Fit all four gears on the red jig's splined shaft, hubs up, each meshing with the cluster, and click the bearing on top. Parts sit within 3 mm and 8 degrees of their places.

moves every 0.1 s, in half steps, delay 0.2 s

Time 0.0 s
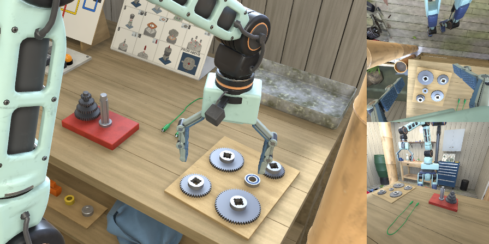C536 R529640400501600500402501518138e469531349

hold
B505499498
B518498493
B534496487
B545495483
B549495482
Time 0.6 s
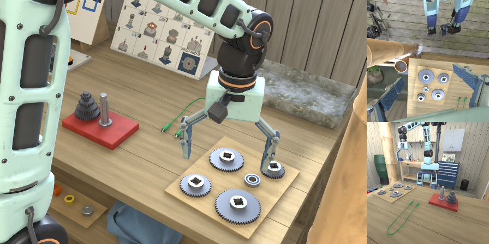C536 R533639405501600501402501520138e471531355

B545495484
B534496488
B517498493
hold
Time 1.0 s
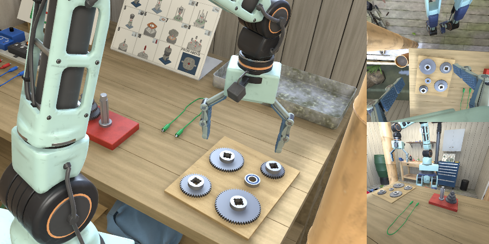C536 R543640420501600500403501524138e479531373

hold
hold
hold
hold
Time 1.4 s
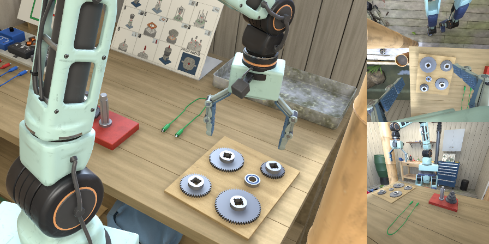C536 R543640420501600500403501525138e479531373

hold
R509510514500500500460
R522522531500502500460
R535538549500510500460
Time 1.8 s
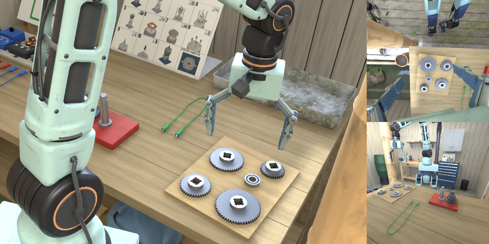C536 R544640421501600500403501525137e480531374

R546548561500516500460
R551554570500518500460
R554556575500518500460
R552556576502520499472
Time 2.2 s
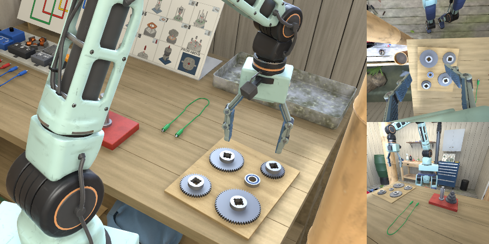C536 R553650433500600500406500534088e491538387

R554558575502520499500
R553558573502520499500
R553562573502522499500
R550566568501520497500
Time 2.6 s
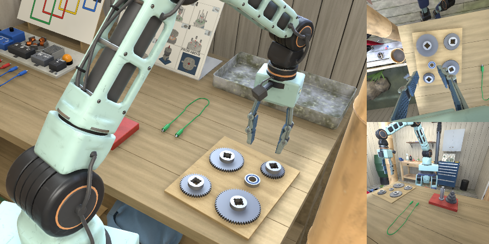C536 R564662449499600499412500548060e504552402

R544566562501518497500
R535564551503514498500
R528560537503510498500
R517546520
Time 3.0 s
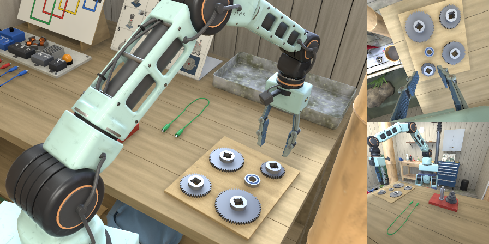C536 R573677463499600499419500559060e512569413

R507530507
R501514502
hold
R501500502
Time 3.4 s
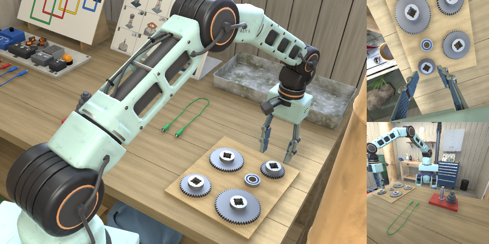C536 R576684465500600500420500561060e515575416

hold
hold
hold
R501512497
R502524496
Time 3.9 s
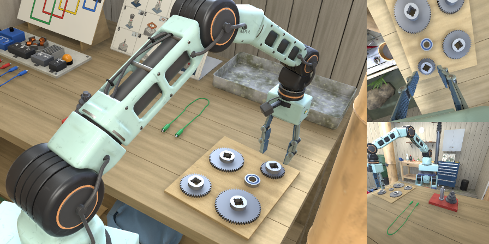C536 R576684465500600500420500560060e515575416

R502532496
R502534496
R501528497
R500520500500500500470
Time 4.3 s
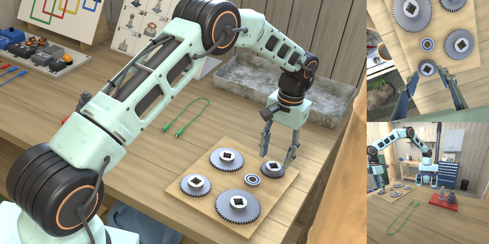C536 R576689465500600500420500560060e516578417

R500512500
R500506500
R500502500
hold
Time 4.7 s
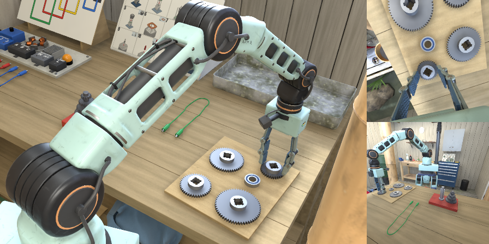C536 R576693465500600500420500560046e517579417

hold
hold
hold
R498480501
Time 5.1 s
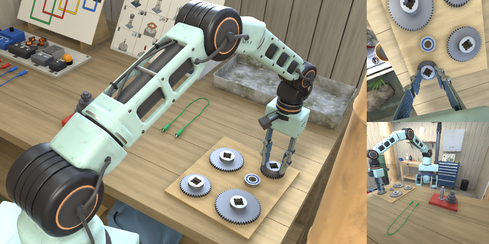C536 R576693465500600500420500560041e517579417

R492458503500502500500
R470438512500508500500
R442430520500516500500
R421434528499526498500
R410446530497534499500
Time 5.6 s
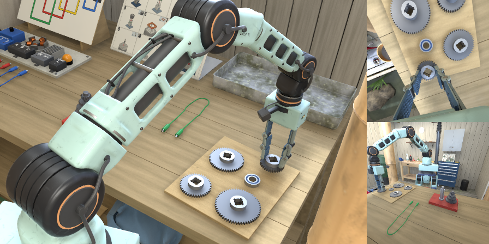C536 R572684466500600501423499564041e511570416

R405458534498536501500
R405462534499536503500
R404464532498536501500
R401468534498538501500
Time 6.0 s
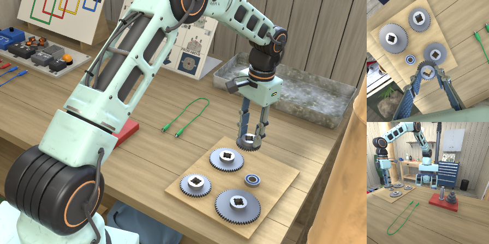C536 R552673473501600500441500581041e496561418

R399472535500538500500
R401474534500536500500
R401474534498536501500
R402476536498538501500
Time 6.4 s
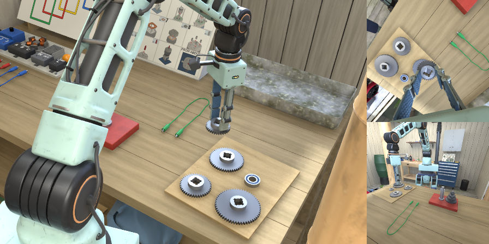C536 R531667481500600500466500594041e482555419

R402478536500538500500
R397478536500538500500
R401478534500536500500
R399480535500536500500
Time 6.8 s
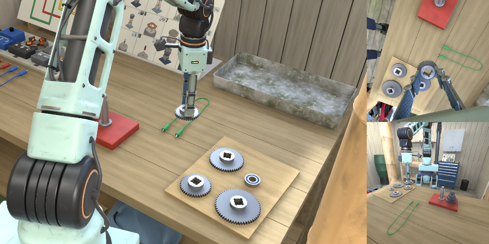C536 R509662488500600500493500600041e469553420

R399480535500538500500
R399482535500538500500
R399486535500536500500
R399488535500536500500
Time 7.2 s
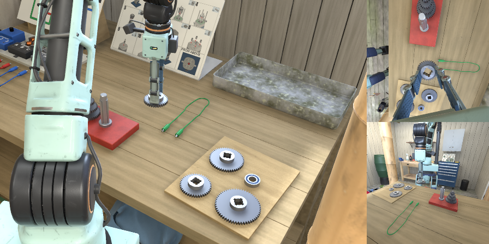C536 R487658496500600500521500598041e458554421

R399490535501534502500
R399496535501530502500
R415504530500520500500
R431512525500510500500
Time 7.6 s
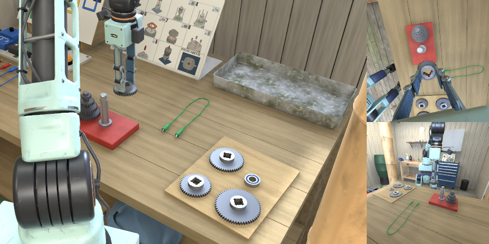C536 R465656504500600500546500589041e447557423

R456516516501504502500
R475518509
R492512503
hold
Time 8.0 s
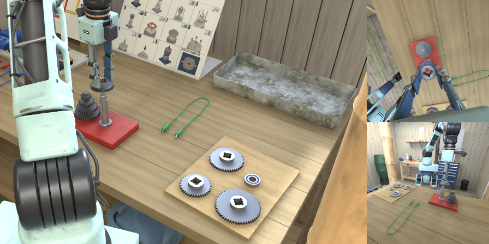C536 R452659508500600500552500585041e443562426

hold
hold
R500498500
hold
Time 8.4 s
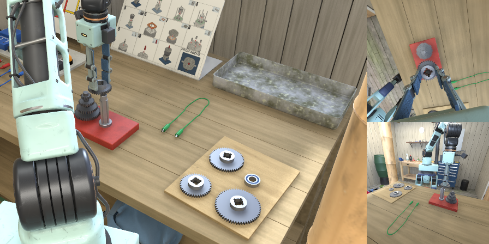C536 R452660509500600500552500585041e443562426

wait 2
R506500494
R511502488
R515502486
R512500490
R506500494
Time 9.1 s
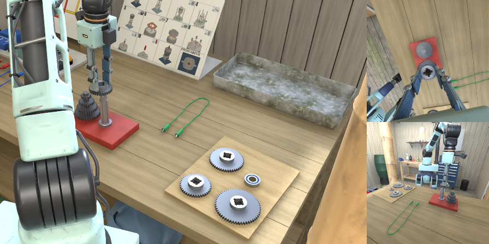C536 R453660507499600500552500585041e443561425

hold
hold
hold
hold
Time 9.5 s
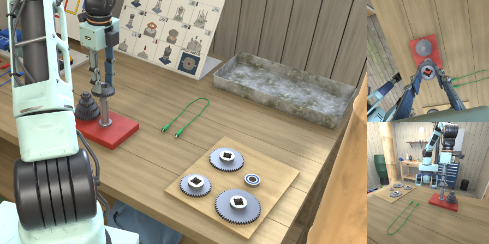C536 R454661506500600500552500585041e443560424

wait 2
R500504500
R500510500
R500518500
R500522500
R502524499
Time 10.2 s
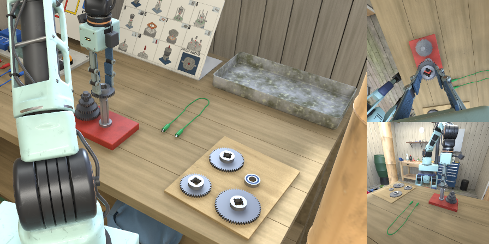C536 R454662506500600500552500585041e443561425

R502522499
R500520500
R498518501
R499512498
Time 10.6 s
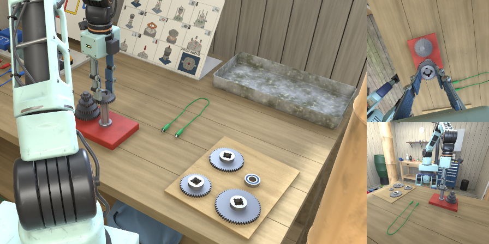C536 R454667506499600500552500585041e443563427

hold
hold
hold
hold
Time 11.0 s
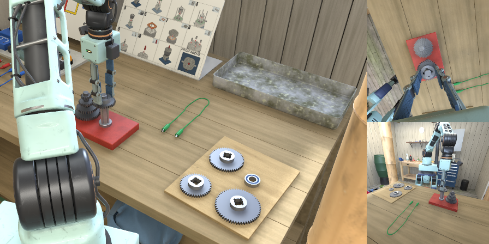C536 R454670506500600500552500585041e443563427

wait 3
R499498498
hold
hold
R499516498
R499536498
R499552498
R499554498
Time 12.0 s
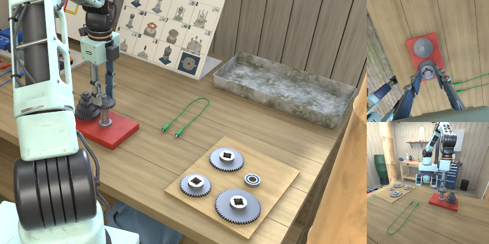C536 R454674506500600500552500585041e443565428

R499548498
R499540498
R499530498
R499520498
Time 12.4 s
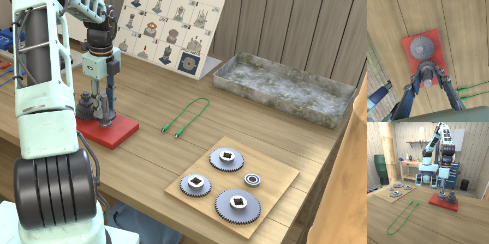C536 R454684506500600500552500585041e442570431

hold
R499502498
hold
hold
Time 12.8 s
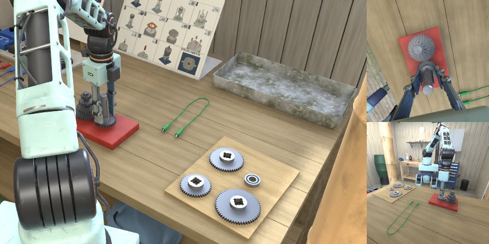C536 R454687506500600500552500585041e442571432

R499500498500500500512
R499498498
hold
hold
hold
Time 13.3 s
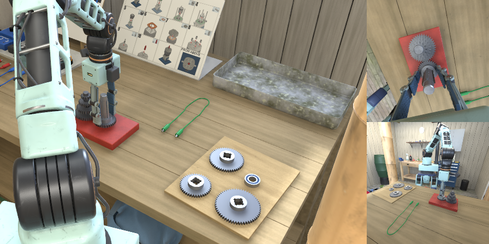C536 R454687506500600500552500585053e442571432

hold
hold
R500480500500500500507
R500456500
R500428500
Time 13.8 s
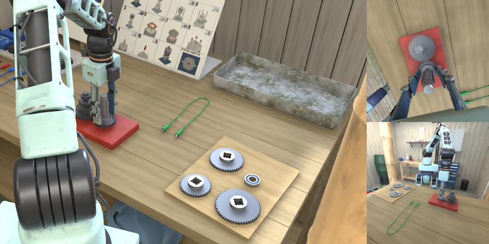C536 R454685506500600500552500585056e442570431

R503408498
R514400489500494500500
R527406476498490501500
R551434456497484499500
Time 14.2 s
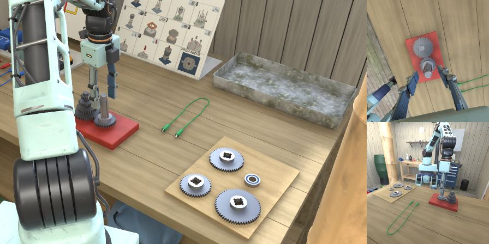C536 R455667505500600501551499586060e443561425

R569462440497480499500
R581486430500480500500
R583500429500480500500
R583512429498478501500
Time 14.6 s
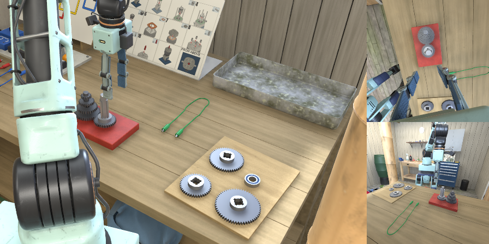C536 R469657493500600501539499592060e450550415

R581518430497478499500
R581524430499480498500
R578526429500480500500
R580528431500480500500
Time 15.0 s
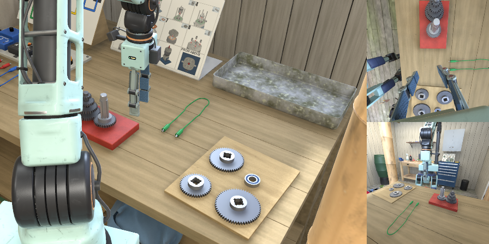C536 R487661478500600501524499597060e458544409

R580530431499478498500
R578534432497478499500
R576536433497480499500
R575540436500480500500
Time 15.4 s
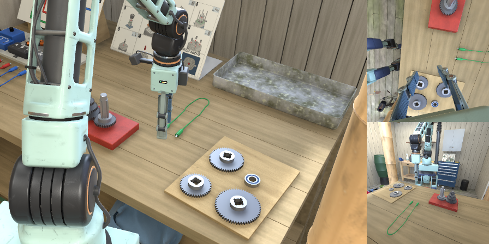C536 R504668463500600500508500600060e467542406

R570544439500482500500
R560546448499488498500
R544544461499492498500
R527538476
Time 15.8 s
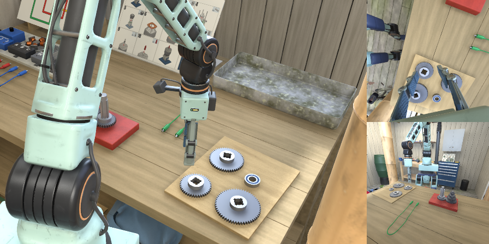C536 R519677450500600500495500600060e477544406

R514530489e510514515
R505516497e500508512
hold
hold
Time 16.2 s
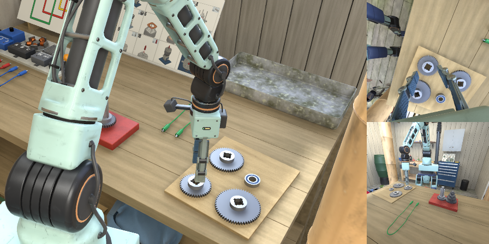C536 R523684446500600500493500600060e481546409

hold
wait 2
R498514501
R497528502
R497536502500498500500
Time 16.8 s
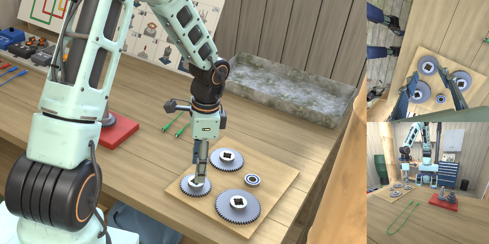C536 R522684446500600500493500600060e481547409

R497536499
R497530499
R500522500500500500470
R500512500
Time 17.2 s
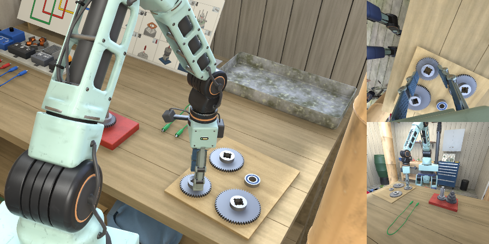C536 R522692447500600500493500600060e483551413

R500506500
hold
hold
R498482501
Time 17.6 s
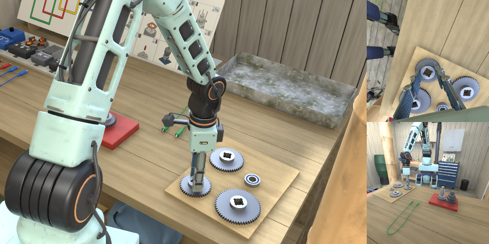C536 R522694447500600499492501600041e484552414

R496460505
R482438516502506499500
R465424531502512499500
R448426545500516500500
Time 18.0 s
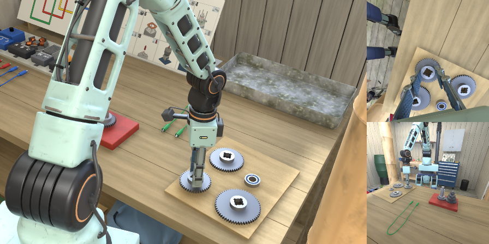C536 R520686448500600500494500600041e480548411

R438438556498518501500
R432448561498520501500
R427454565500522500500
R426460563502522499500
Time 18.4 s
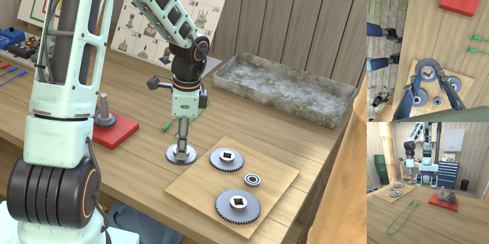C536 R508672459500600500508500600041e468543408

R426464566500522500500
R426466566500520500500
R424470567500520500500
R422470568503522501500
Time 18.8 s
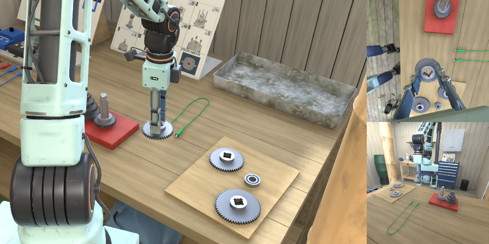C536 R491665473500600499524501597041e459544409

R424472567501522502500
R424474567501520502500
R422478568500520500500
R422482568502520499500
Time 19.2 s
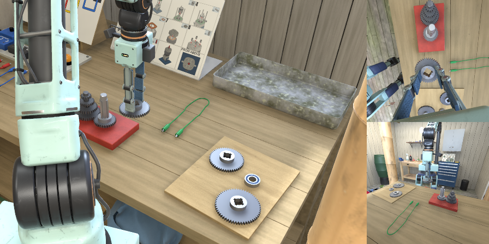C536 R475659488500600499539501592041e451548414

R427488565502518499500
R436500557503514501500
R448510545501508502500
R468518527
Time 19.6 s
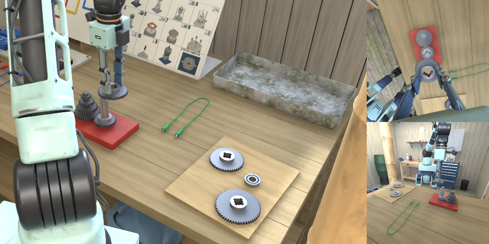C536 R459657502501600500551500586041e444556421

R485520514
R495512503
hold
hold
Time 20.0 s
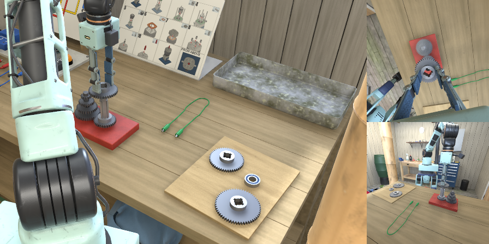C536 R454661506500600500552500585041e442561424

hold
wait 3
R501504502
R501510502
R500516500
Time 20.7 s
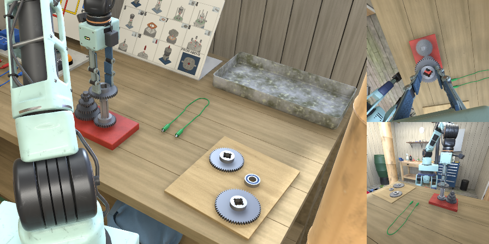C536 R454661506500600500552500585041e442561425

R500520500
R500522500
R500522500
R499520498
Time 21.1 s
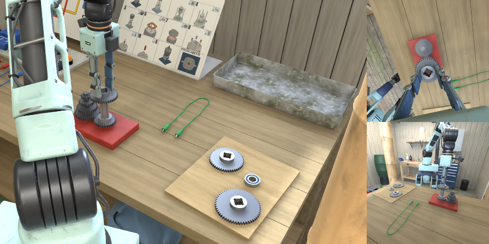C536 R454666506500600500552500585041e442562426

R499518498
R500510500
hold
hold
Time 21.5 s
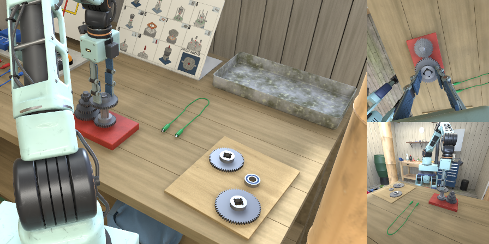C536 R454670506500600500552500585041e442564427

hold
R500512500
R500526500
R502538499
R502538499
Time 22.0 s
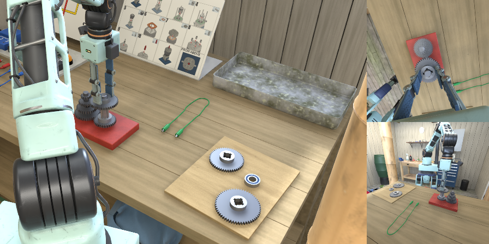C536 R454672506500600500552500585041e442565428

R500532500
R500522500
R499518498
R499514498
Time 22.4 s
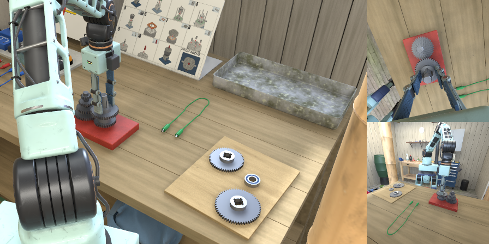C536 R454680506500600500552500585041e442568430

R500506500
hold
hold
R500500500500500500512
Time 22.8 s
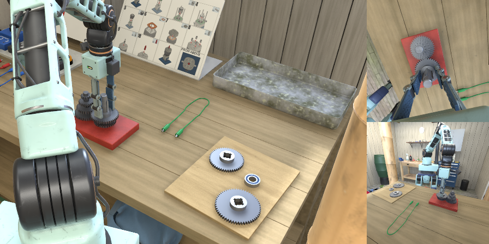C536 R454682506500600500552500585041e441569431

hold
hold
hold
hold
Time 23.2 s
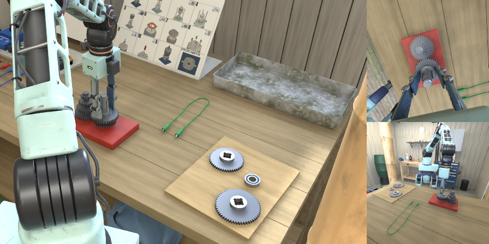C536 R454682506500600500552500585053e441569431

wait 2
R500480500500500500507
R500456500
R503426498
R511412495500502500500
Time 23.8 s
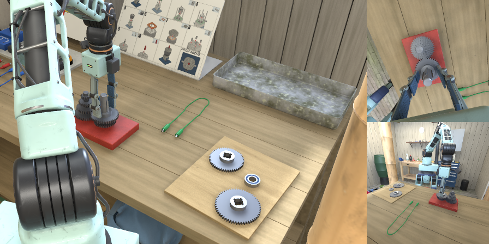C536 R454678506500600500552500585060e442567429

R541420486500506500500
R572440476500510500500
R593468468498512501500
R599484466498514501500
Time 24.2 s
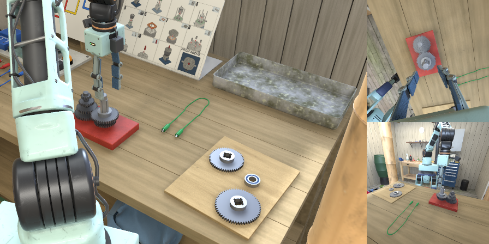C536 R463661503500600501556499583060e445558423

R603496464500516500500
R603504464499514498500
R604508463499514498500
R600512463500514500500
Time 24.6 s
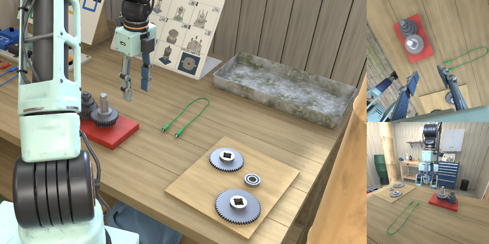C536 R485660495500600500564500577060e454554421

R604514463500516500500
R603516464499516498500
R603520464499514498500
R598524464500514500500
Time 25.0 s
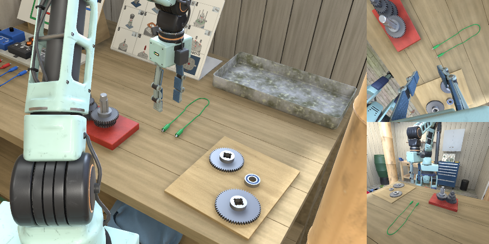C536 R507663487500600500573500569060e463554421

R598526464500514500500e543520513
R599530466500514500500
R593540468499514498500
R587546469501514497500
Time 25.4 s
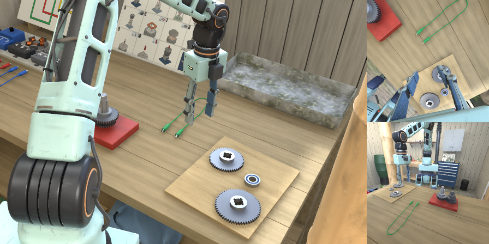C536 R528668480499600500579501561060e474558424

R569552475502510499500
R549552481
R529544489
R511532495
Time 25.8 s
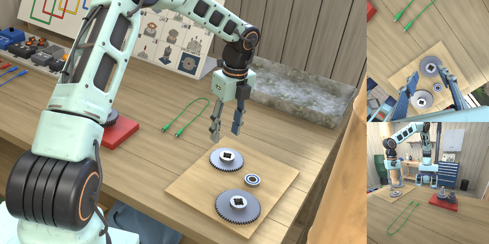C536 R544679474499600500583501555060e484565427

R500516500
R500504500
R500500500
hold
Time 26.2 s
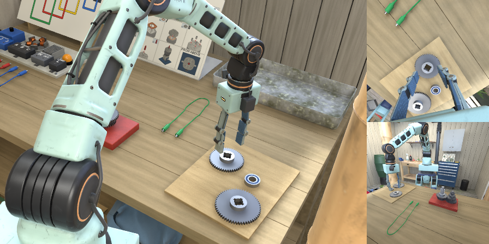C536 R545683473500600500583500555060e486567428

hold
R498512501500502500500
R497526499
R499536498
R502536499
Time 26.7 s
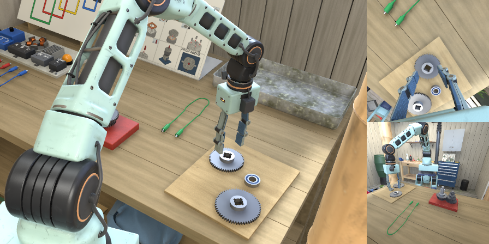C536 R545686473500600500584500555060e486569429

R500530500
R498522501500500500470
R498512501
R500506500
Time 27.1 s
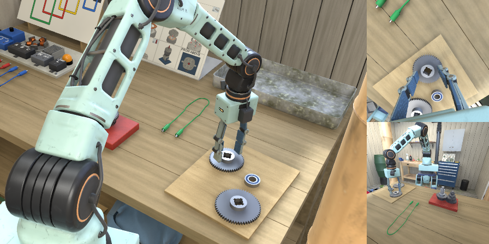C536 R545693473500600500584500554060e487572431

hold
hold
hold
hold
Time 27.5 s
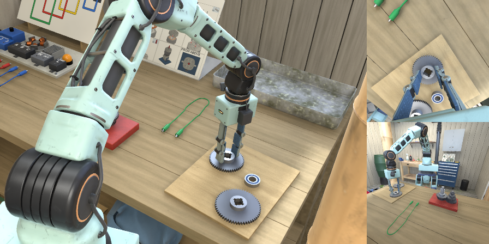C536 R545693473500600500584500554041e487572431

hold
hold
R500502500
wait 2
R500482500
R495460503
R474434512502496499500
R448418519500492500500
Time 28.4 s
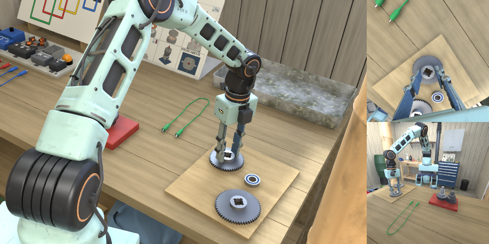C536 R544690474499600500584501554041e486570430

R427422527499488498500
R416436532499486498500
R407450532498484501500
R405454534501484502500
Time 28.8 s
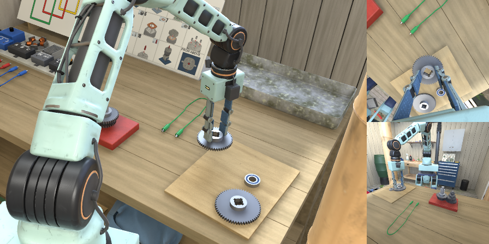C536 R530675479501600500579500561041e475561426

R404460535501486502500
R402462536500486500500
R400466537500484500500
R400468537500484500500
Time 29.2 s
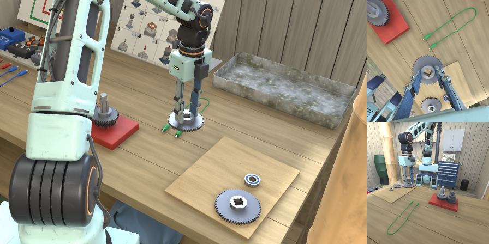C536 R509666486501600500572500570041e464556422

R399468535499484503500
R400470537499486503500
R400474537500486500500
R397478536500484500500
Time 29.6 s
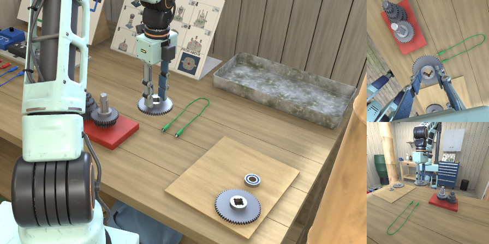C536 R487660494500600500563500577041e455554421

R397482536501484502500
R402486536501486502500
R415498530
R428508524500494500500
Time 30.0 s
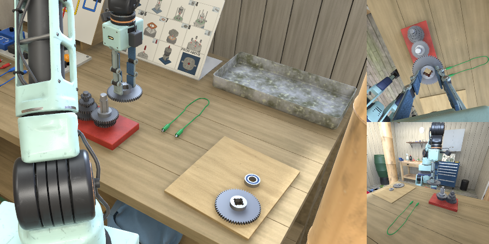C536 R466657502500600500554500584041e447557422

R456516516
R479518508
R494512502
hold
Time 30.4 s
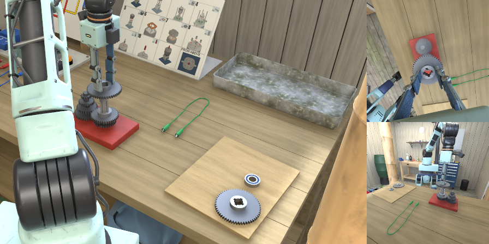C536 R454660506500600499552500585041e443561425

hold
hold
hold
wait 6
R500500500
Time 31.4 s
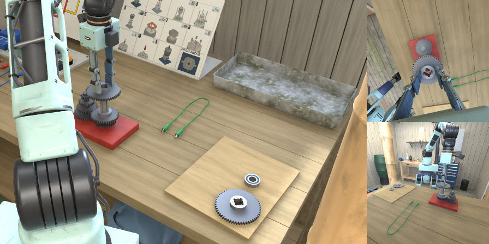C536 R454661506500600500552500585041e443561425

R499506498500502500500
R499514498
R499518498
R499520498
R500520500
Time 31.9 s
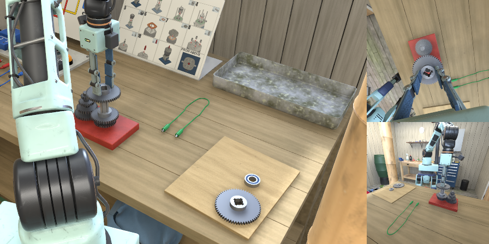C536 R454664506500600499553500585041e442562425

R500520500
R502518499
hold
hold
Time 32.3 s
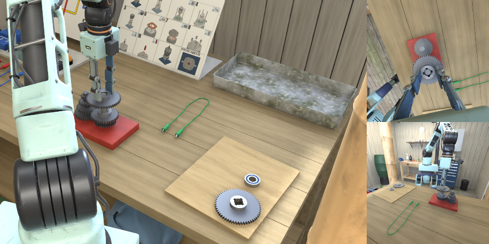C536 R454669506500600499553500585041e442564427

R499496498
hold
hold
hold
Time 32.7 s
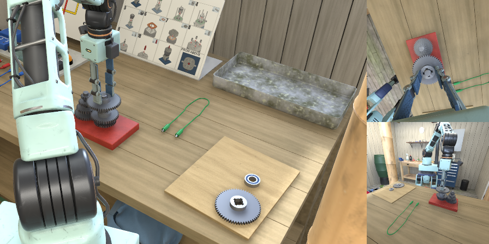C536 R454670506500600500553500585041e442564427

R500508500
R500520500
R500524500
R502520499
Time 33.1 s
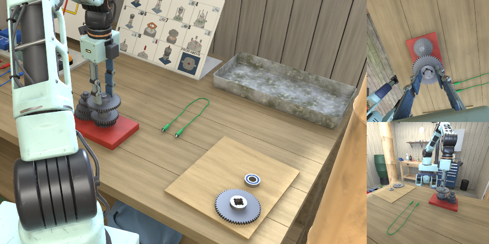C536 R454671506500600500553500585041e442565428

R502516499
R500512500
R500506500
hold
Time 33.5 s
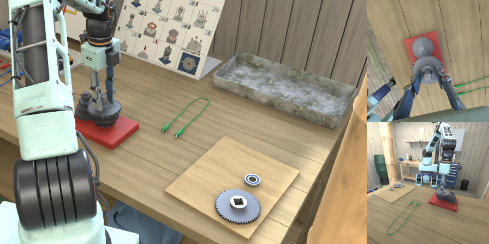C536 R454676506500600499553500585041e442567429

hold
R499500498500500500512
R499498498
hold
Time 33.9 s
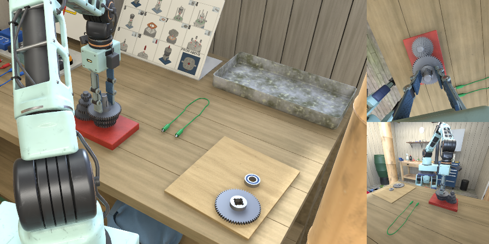C536 R454677506500600500553500585043e442567429

hold
hold
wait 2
R500480500500500500507
R502458499
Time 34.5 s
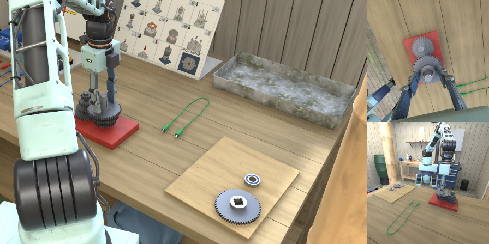C536 R454677506500600500553500585053e442567429

R510434494
R523424483500502500500
R544432465
R566452447500502500500
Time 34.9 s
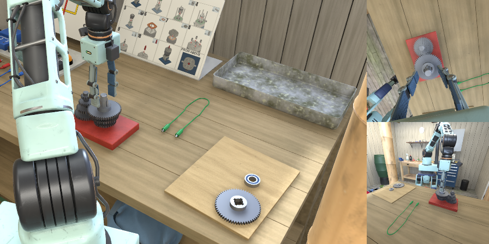C536 R456666505500600500553500585060e443560424

R580472436500504500500
R580488436e524462466
R582500434498504501500
R582506434497504499500
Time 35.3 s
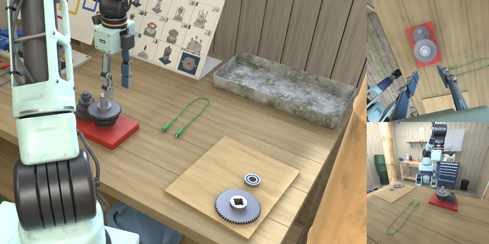C536 R470657493500600501555499584060e449550415

R583510433499504498500
R581512433499504498500
R579514434498504501500
R580516436498504501500
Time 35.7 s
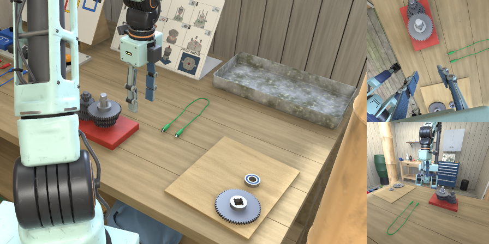C536 R488659479500600501557499582060e456544409

R581518437
R580520436499504498500
R580522436
R582524434499504498500
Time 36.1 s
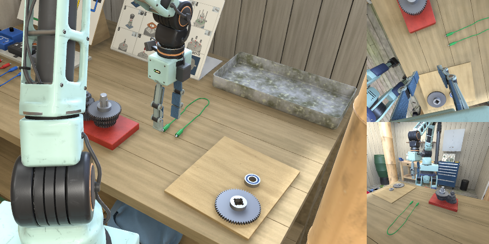C536 R505662465499600500559500581060e463542407

R580524436500504500500
R580526436500504500500
R580528436500504500500
R578530437499504498500
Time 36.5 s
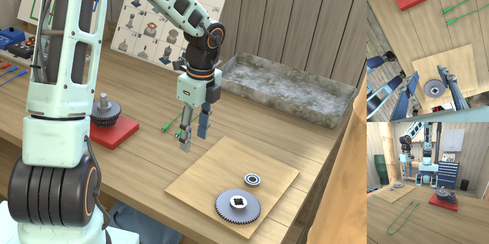C536 R523668451499600500562500579060e473543406

R575534439499504498500
R573538443
R562538452
R548536463
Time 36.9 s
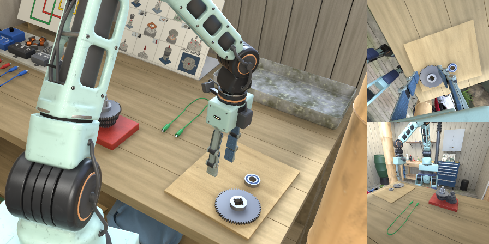C536 R540675437500600500564500577060e484546407

R528532477
R514528489500502500500
R504516495
hold
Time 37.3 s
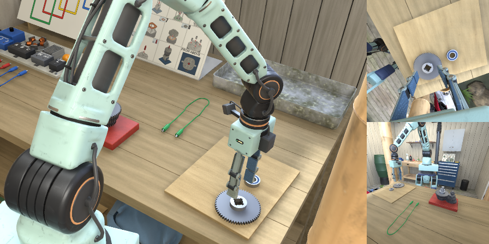C536 R548682430499600500564500577060e491550409

hold
hold
hold
R499512498
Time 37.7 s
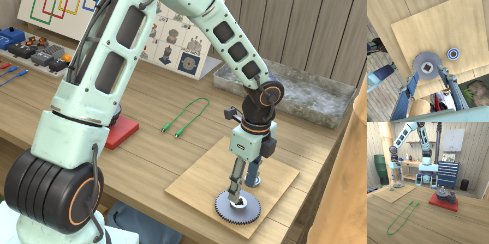C536 R549684430500600500564500577060e492550409

R497526499
R497534499
R497534499
R497530499
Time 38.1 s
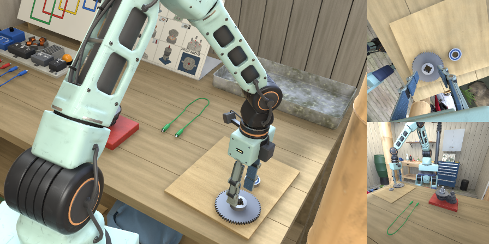C536 R548688429499600500564501577060e493553411

R500522500502498499470
R502512499
R500506500
hold
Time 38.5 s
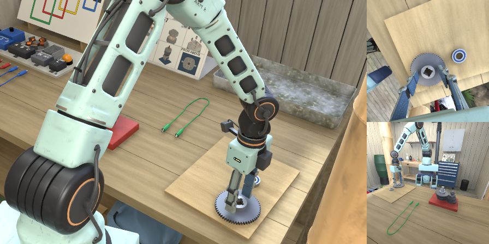C536 R548693429500600500564500577053e496555412

hold
hold
hold
R498480501
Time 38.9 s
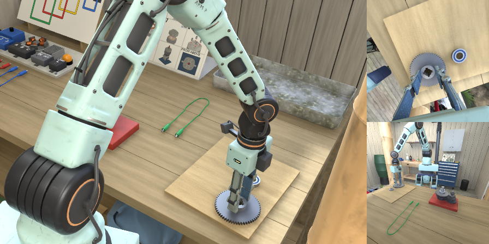C536 R548693429500600500564500577041e496555412

R492458505
R478436521
R457424537499498498500
R438430551
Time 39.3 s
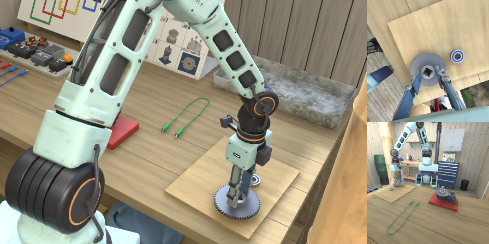C536 R546686431500600501564500577041e491551410

R427442560500496500500
R423452565
R423458565501496502500
R418462566501496502500
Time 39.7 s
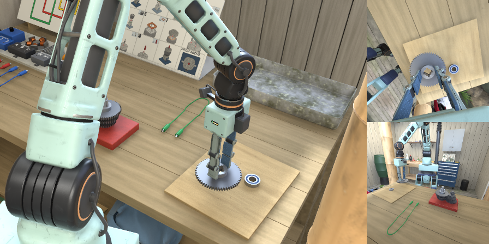C536 R531674443501600500562500578041e476544408

R418466566500496500500
R418468568500496500500
R416470569501496502500
R417472567501496502500
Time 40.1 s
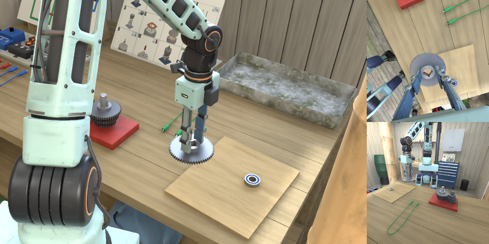C536 R513667458501600500560500580041e466543407

R418474566500494500500
R418474568
R418476568501496502500
R417478567501496502500
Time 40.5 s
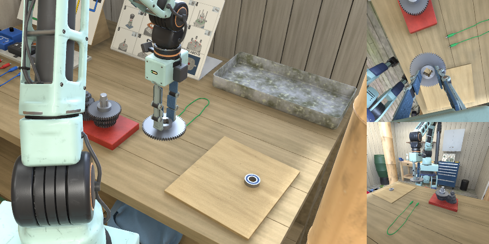C536 R495661473500600499557500582041e458544409

R417478567501496502500
R415480568502496499500
R418482568502496499500
R416486569503496501500
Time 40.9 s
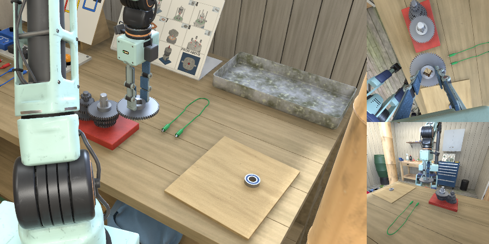C536 R477658488500600499555501584041e450548414

R418492566501496502500
R427502557
R443510548
R464516530
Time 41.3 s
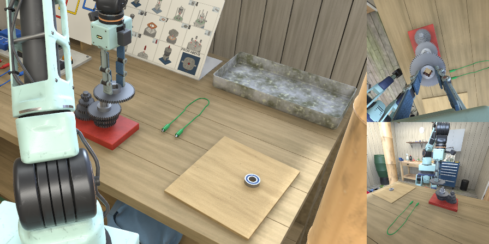C536 R459657502500600499552501585041e444556421

R484516515
R495508503
hold
hold
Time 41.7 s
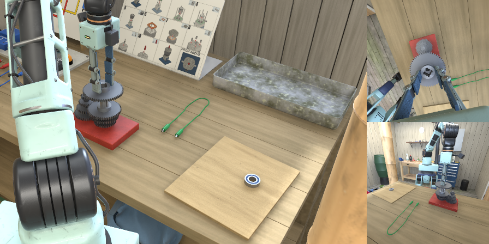C536 R454661506500600500553500585041e442561425

hold
R500496500
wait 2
R502502499
R502508499500498500500
R499514498
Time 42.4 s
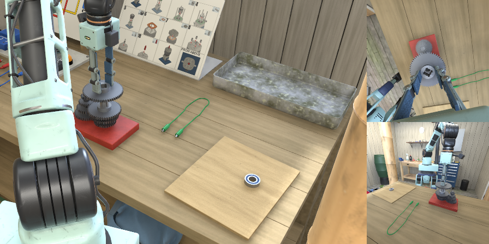C536 R454661506500600500552500585041e442561425

R499516498
R499520498
R500520500
R502520499
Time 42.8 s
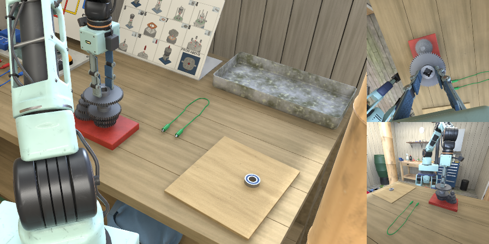C536 R454665506500600500552500586041e442562426

R502520499
R499518498
R499514498
R500506500
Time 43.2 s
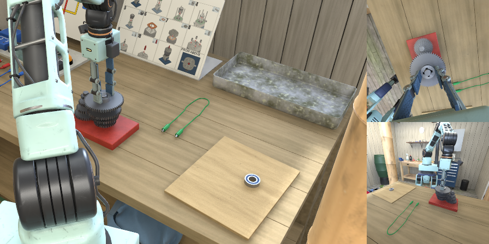C536 R454670506500600500552501586041e442564427

hold
hold
R500502500500500500512
R500500500
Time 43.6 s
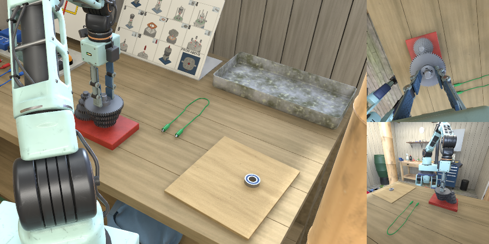C536 R454672506500600500552500586041e442565428

hold
hold
hold
hold
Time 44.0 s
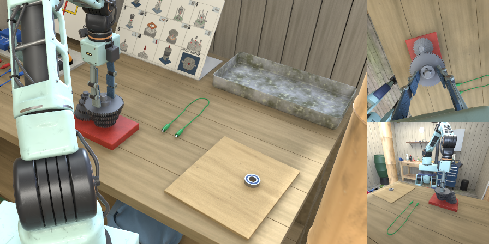C536 R454672506500600500552500586053e442565428

hold
R502482499500500500507
R508462495
R533448484
R559452470e519464474
R580466459
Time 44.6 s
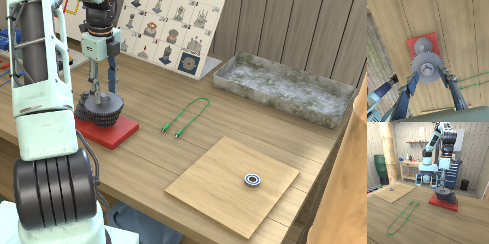C536 R457665505500600500552500586060e443561425

R589484454
R595496452
R598502453
R595508452
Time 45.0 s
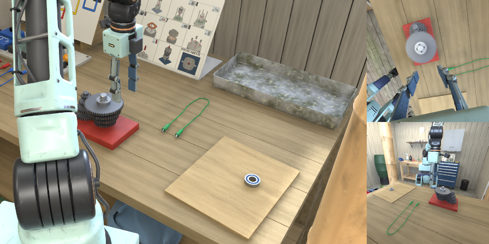C536 R476661495500600500552500586060e450553420

R595512452
R595514452
R593514453
R593516453
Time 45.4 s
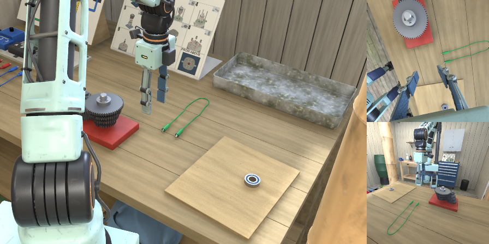C536 R497663485500600500552500586060e459550417

R593518453
R595520452
R593522453500502500500
R595524452
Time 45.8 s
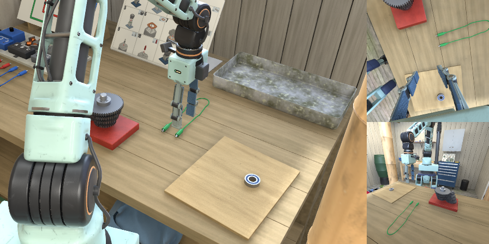C536 R517667474500600500552500586060e469551417

R594524455
R592524454
R592528454
R590532455
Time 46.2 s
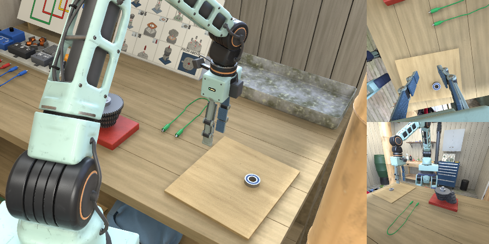C536 R538672464499600500552500585060e481554418

R587536457
R572538464
R556538472
R534534483
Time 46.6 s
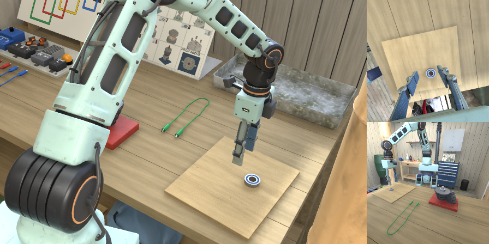C536 R556680455499600500552501585060e494560418

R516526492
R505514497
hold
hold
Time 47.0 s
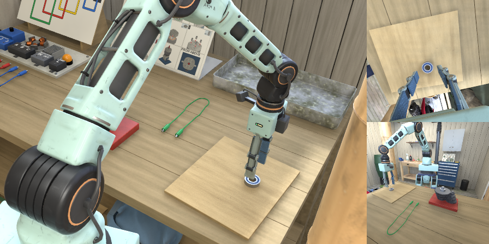C536 R561685452500600500552500585060e498563419

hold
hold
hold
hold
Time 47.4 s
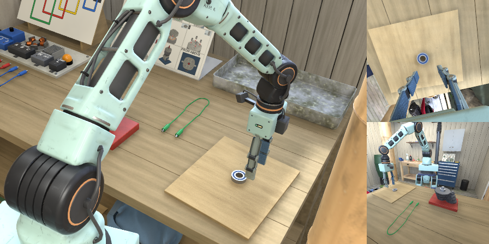C536 R561685452500600500552500585060e498563419

R484502505
R470506509
R461514513
R463520512
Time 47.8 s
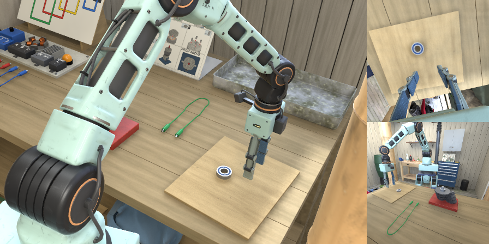C536 R557686453500600500552500585060e496563420

R473528510
R486534504
R496534500
R500526500500500500467
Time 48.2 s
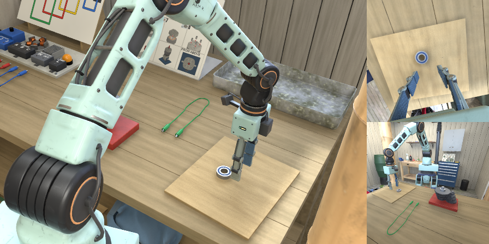C536 R551692455500600500552500585060e494564422

R502514499
R500506500
hold
hold
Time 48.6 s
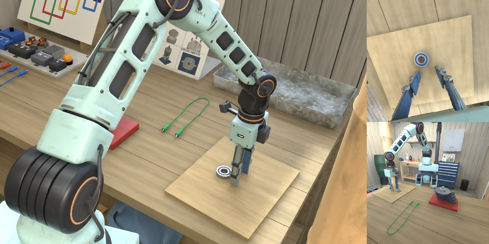C536 R552695455500600500552500585035e496566423

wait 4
R500500500500500500533
hold
hold
hold
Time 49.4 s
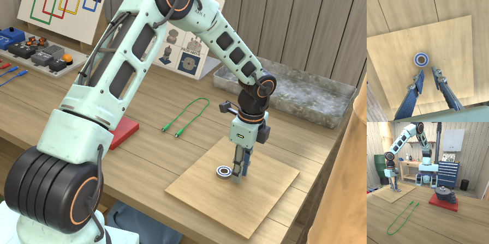C536 R551695455500600500552500585034e496566423

hold
hold
R500492500
R500480500
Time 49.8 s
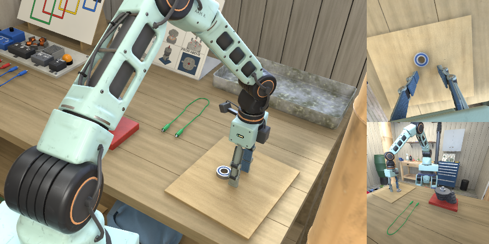C536 R551695455500600500552500585060e496566423

R500468500
R502460499
R502460499
R500470500
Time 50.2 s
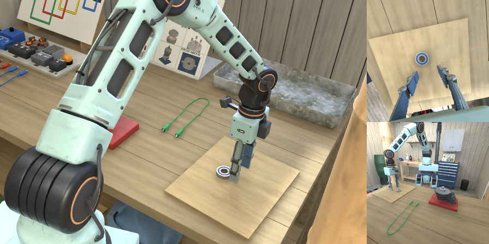C536 R552689455500600500552500585060e494563421

R499484503
hold
R500500500
hold
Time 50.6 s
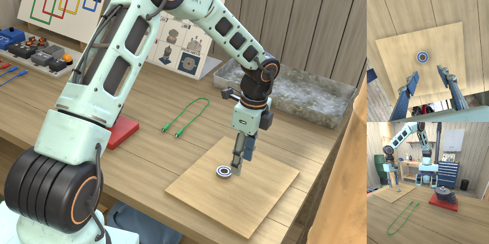C536 R552685456500600500552500585060e493561420

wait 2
R484502505
R469506510
R457514515
R457520515
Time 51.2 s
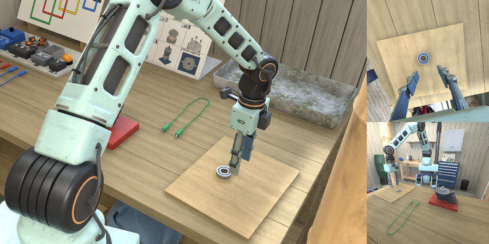C536 R548686456500600500552500585060e491560420

R470530512
R483536506
R496534500
R500526500500500500467
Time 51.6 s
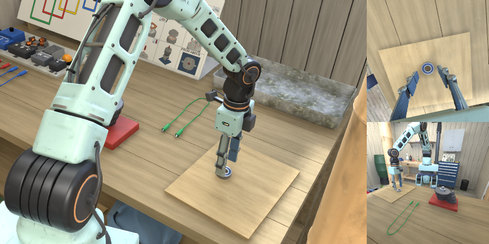C536 R542692459500600500552500585060e488562423

R500516500
R500506500
hold
R500500500
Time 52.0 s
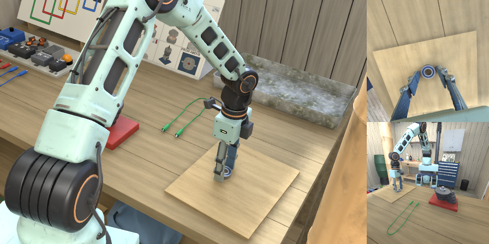C536 R542696459500600499552500585043e490564424

hold
hold
hold
hold
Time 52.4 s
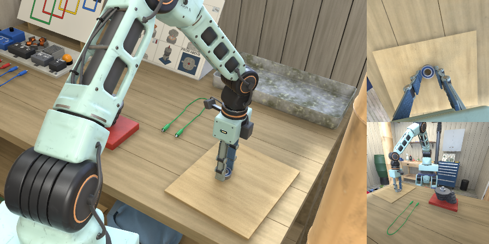C536 R542695459500600500552500585041e490564424

R498480501
R493458504
R474436514
R450428526
R429434538
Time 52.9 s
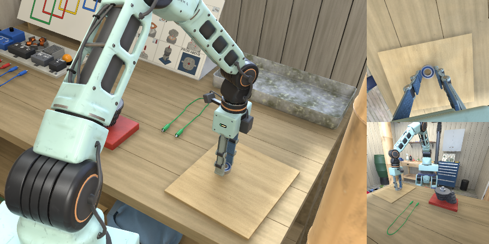C536 R539688460500600500552500585041e486559422

R419446544
R414456547
R409462550
R406466550
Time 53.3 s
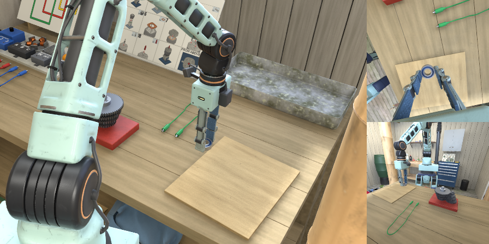C536 R522675470500600500552500585041e473553419

R404470551
R407472551
R407474551
R404476551
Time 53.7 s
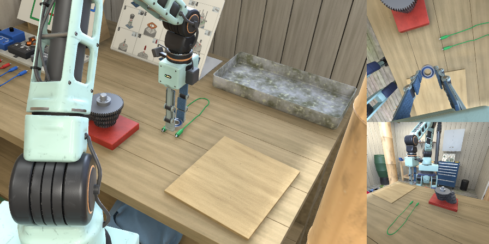C536 R502668480500600500553500585041e462551418

R403478552
R404480553e451514509
R404482553
R404484551
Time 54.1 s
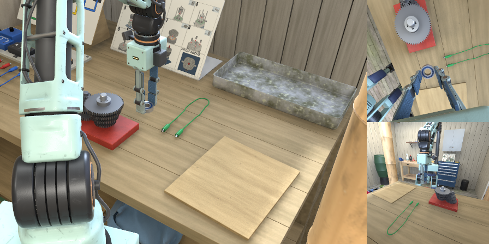C536 R481663492500600500553500585041e452553420

R408486549
R417494545
R431502536
R454510524
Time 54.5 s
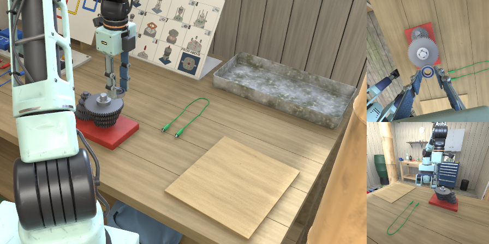C536 R461660502500600499552501585041e444558423

R474512514
R488510507
hold
hold
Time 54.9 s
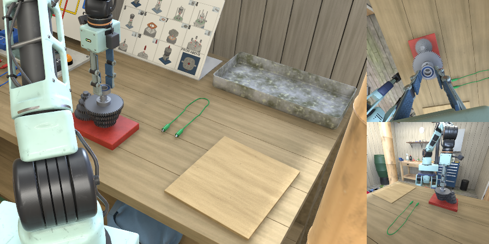C536 R454663506500600500552500585041e441562425

hold
hold
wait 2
R502504499
R502510499
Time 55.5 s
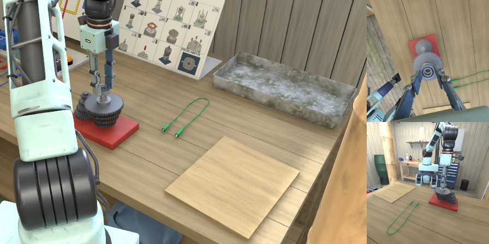C536 R454663506500600500552500585041e441562425

R502516499
R500516500
R500516500
R500518500
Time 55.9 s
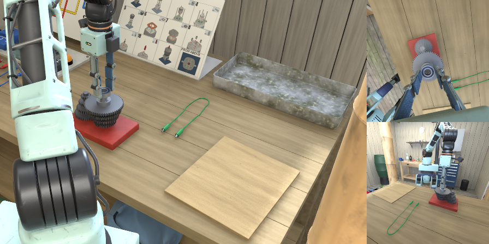C536 R454665506499600500552500585041e441563426

R500522500
R500522500
R500520500
R500526500
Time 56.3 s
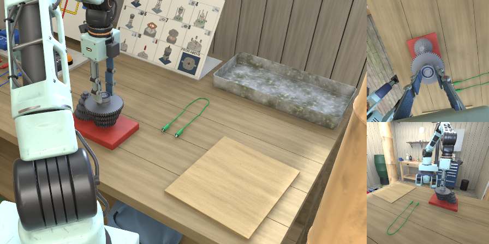C536 R454669506499600500552500585041e441564427

hold
R502522499
hold
hold
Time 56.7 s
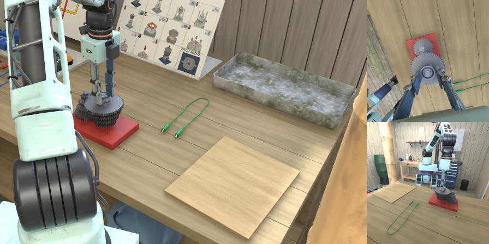C536 R454670506499600501552500585041e441564427

R502508499
R502500499499500498510
R502498499499500498508
hold
hold
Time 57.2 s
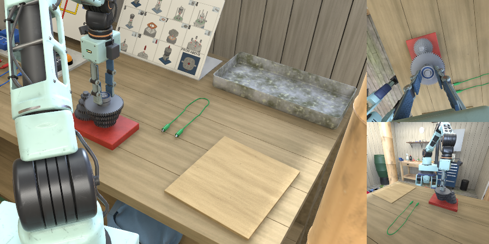C536 R455670506500600500552500585044e441564427

R498496501
R498482501
R498470501
R500474500
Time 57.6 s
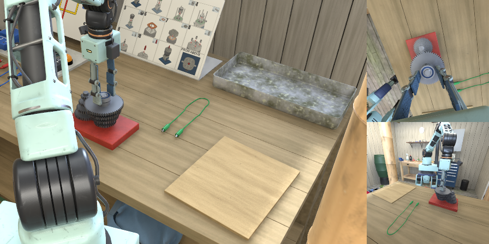C536 R454669506500600500552500585049e441563426

R500490500
R500498500
R500500500500500500477
hold
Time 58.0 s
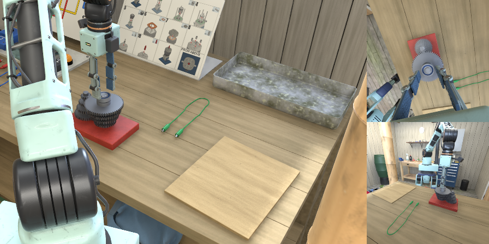C536 R454665506500600500552500585049e441562425

hold
hold
hold
hold
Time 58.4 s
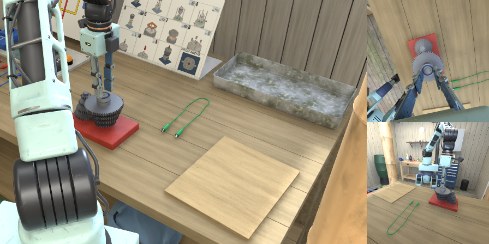C536 R454665506500600500552500585026e441562425

R500502500
R500512500
R500522500
R500526500
R500528500
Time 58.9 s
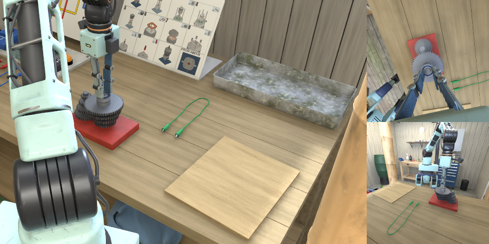C536 R454666506500600500552500585026e441563426

hold
R500528500
hold
hold
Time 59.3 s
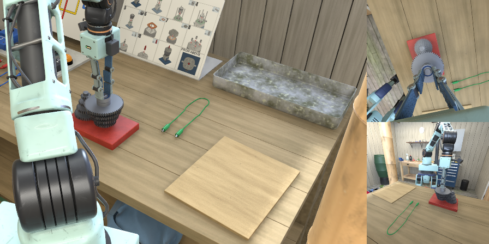C536 R454667506500600501552499585026e441563426

R500512500
R500498500497500499523
R500494500
hold
hold
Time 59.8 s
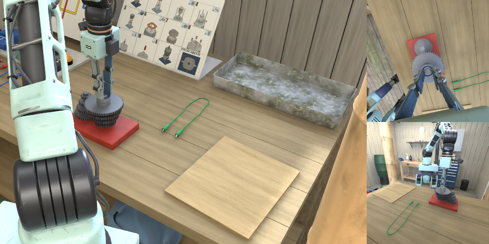C536 R454666506500600500552500585031e441563426

hold
hold
R500502500
R500510500
R500516500500500500481
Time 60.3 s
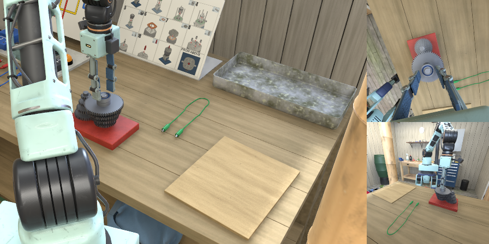C536 R454666506500600500552500585049e441563426

R500512500
hold
hold
hold
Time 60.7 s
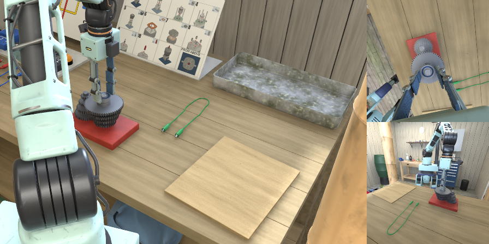C536 R454668506500600500552500585041e441564427

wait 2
R500496500
hold
R500494500
hold
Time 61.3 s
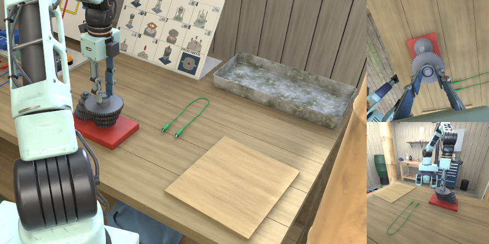C536 R454668506500600500552500585041e441564427

hold
R500496500500500500519
hold
R500500500
R500502500
R500484500
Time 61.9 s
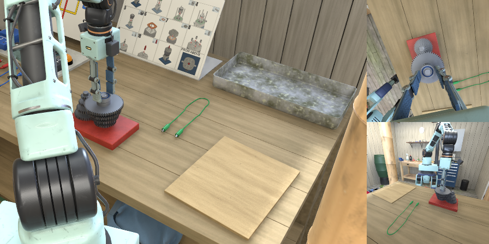C536 R454667506500600500552500585058e441563427

R500458500
R499428498
R500412500
R502410499
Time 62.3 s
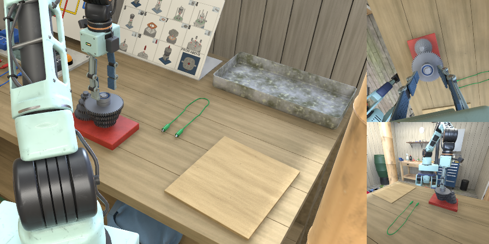C536 R454662506500600500552500585060e441560424

R502424499500500500500
R500444500
R500464500
R500484500
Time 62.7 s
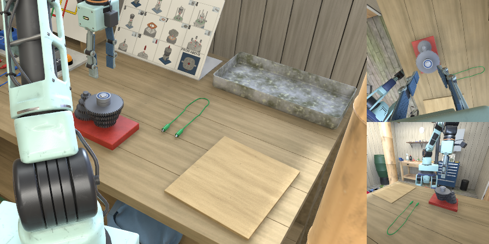C536 R454643506500600500552500585060e443556420

hold
R500500500
hold
hold
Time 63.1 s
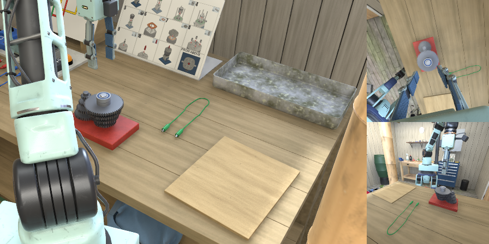C536 R454640506500600500552500585060e443555420

hold
hold
hold
hold
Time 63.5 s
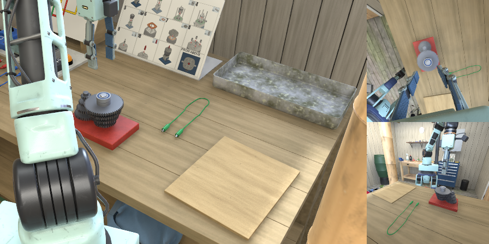C536 R454640506500600500552500585060e443555420

hold
hold
hold
hold
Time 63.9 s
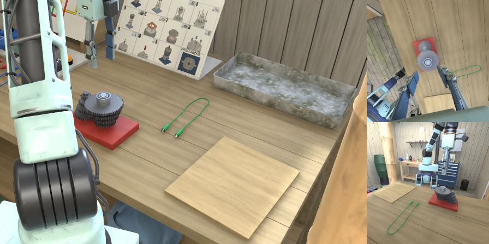C536 R454640506500600500552500585060e443555420

done
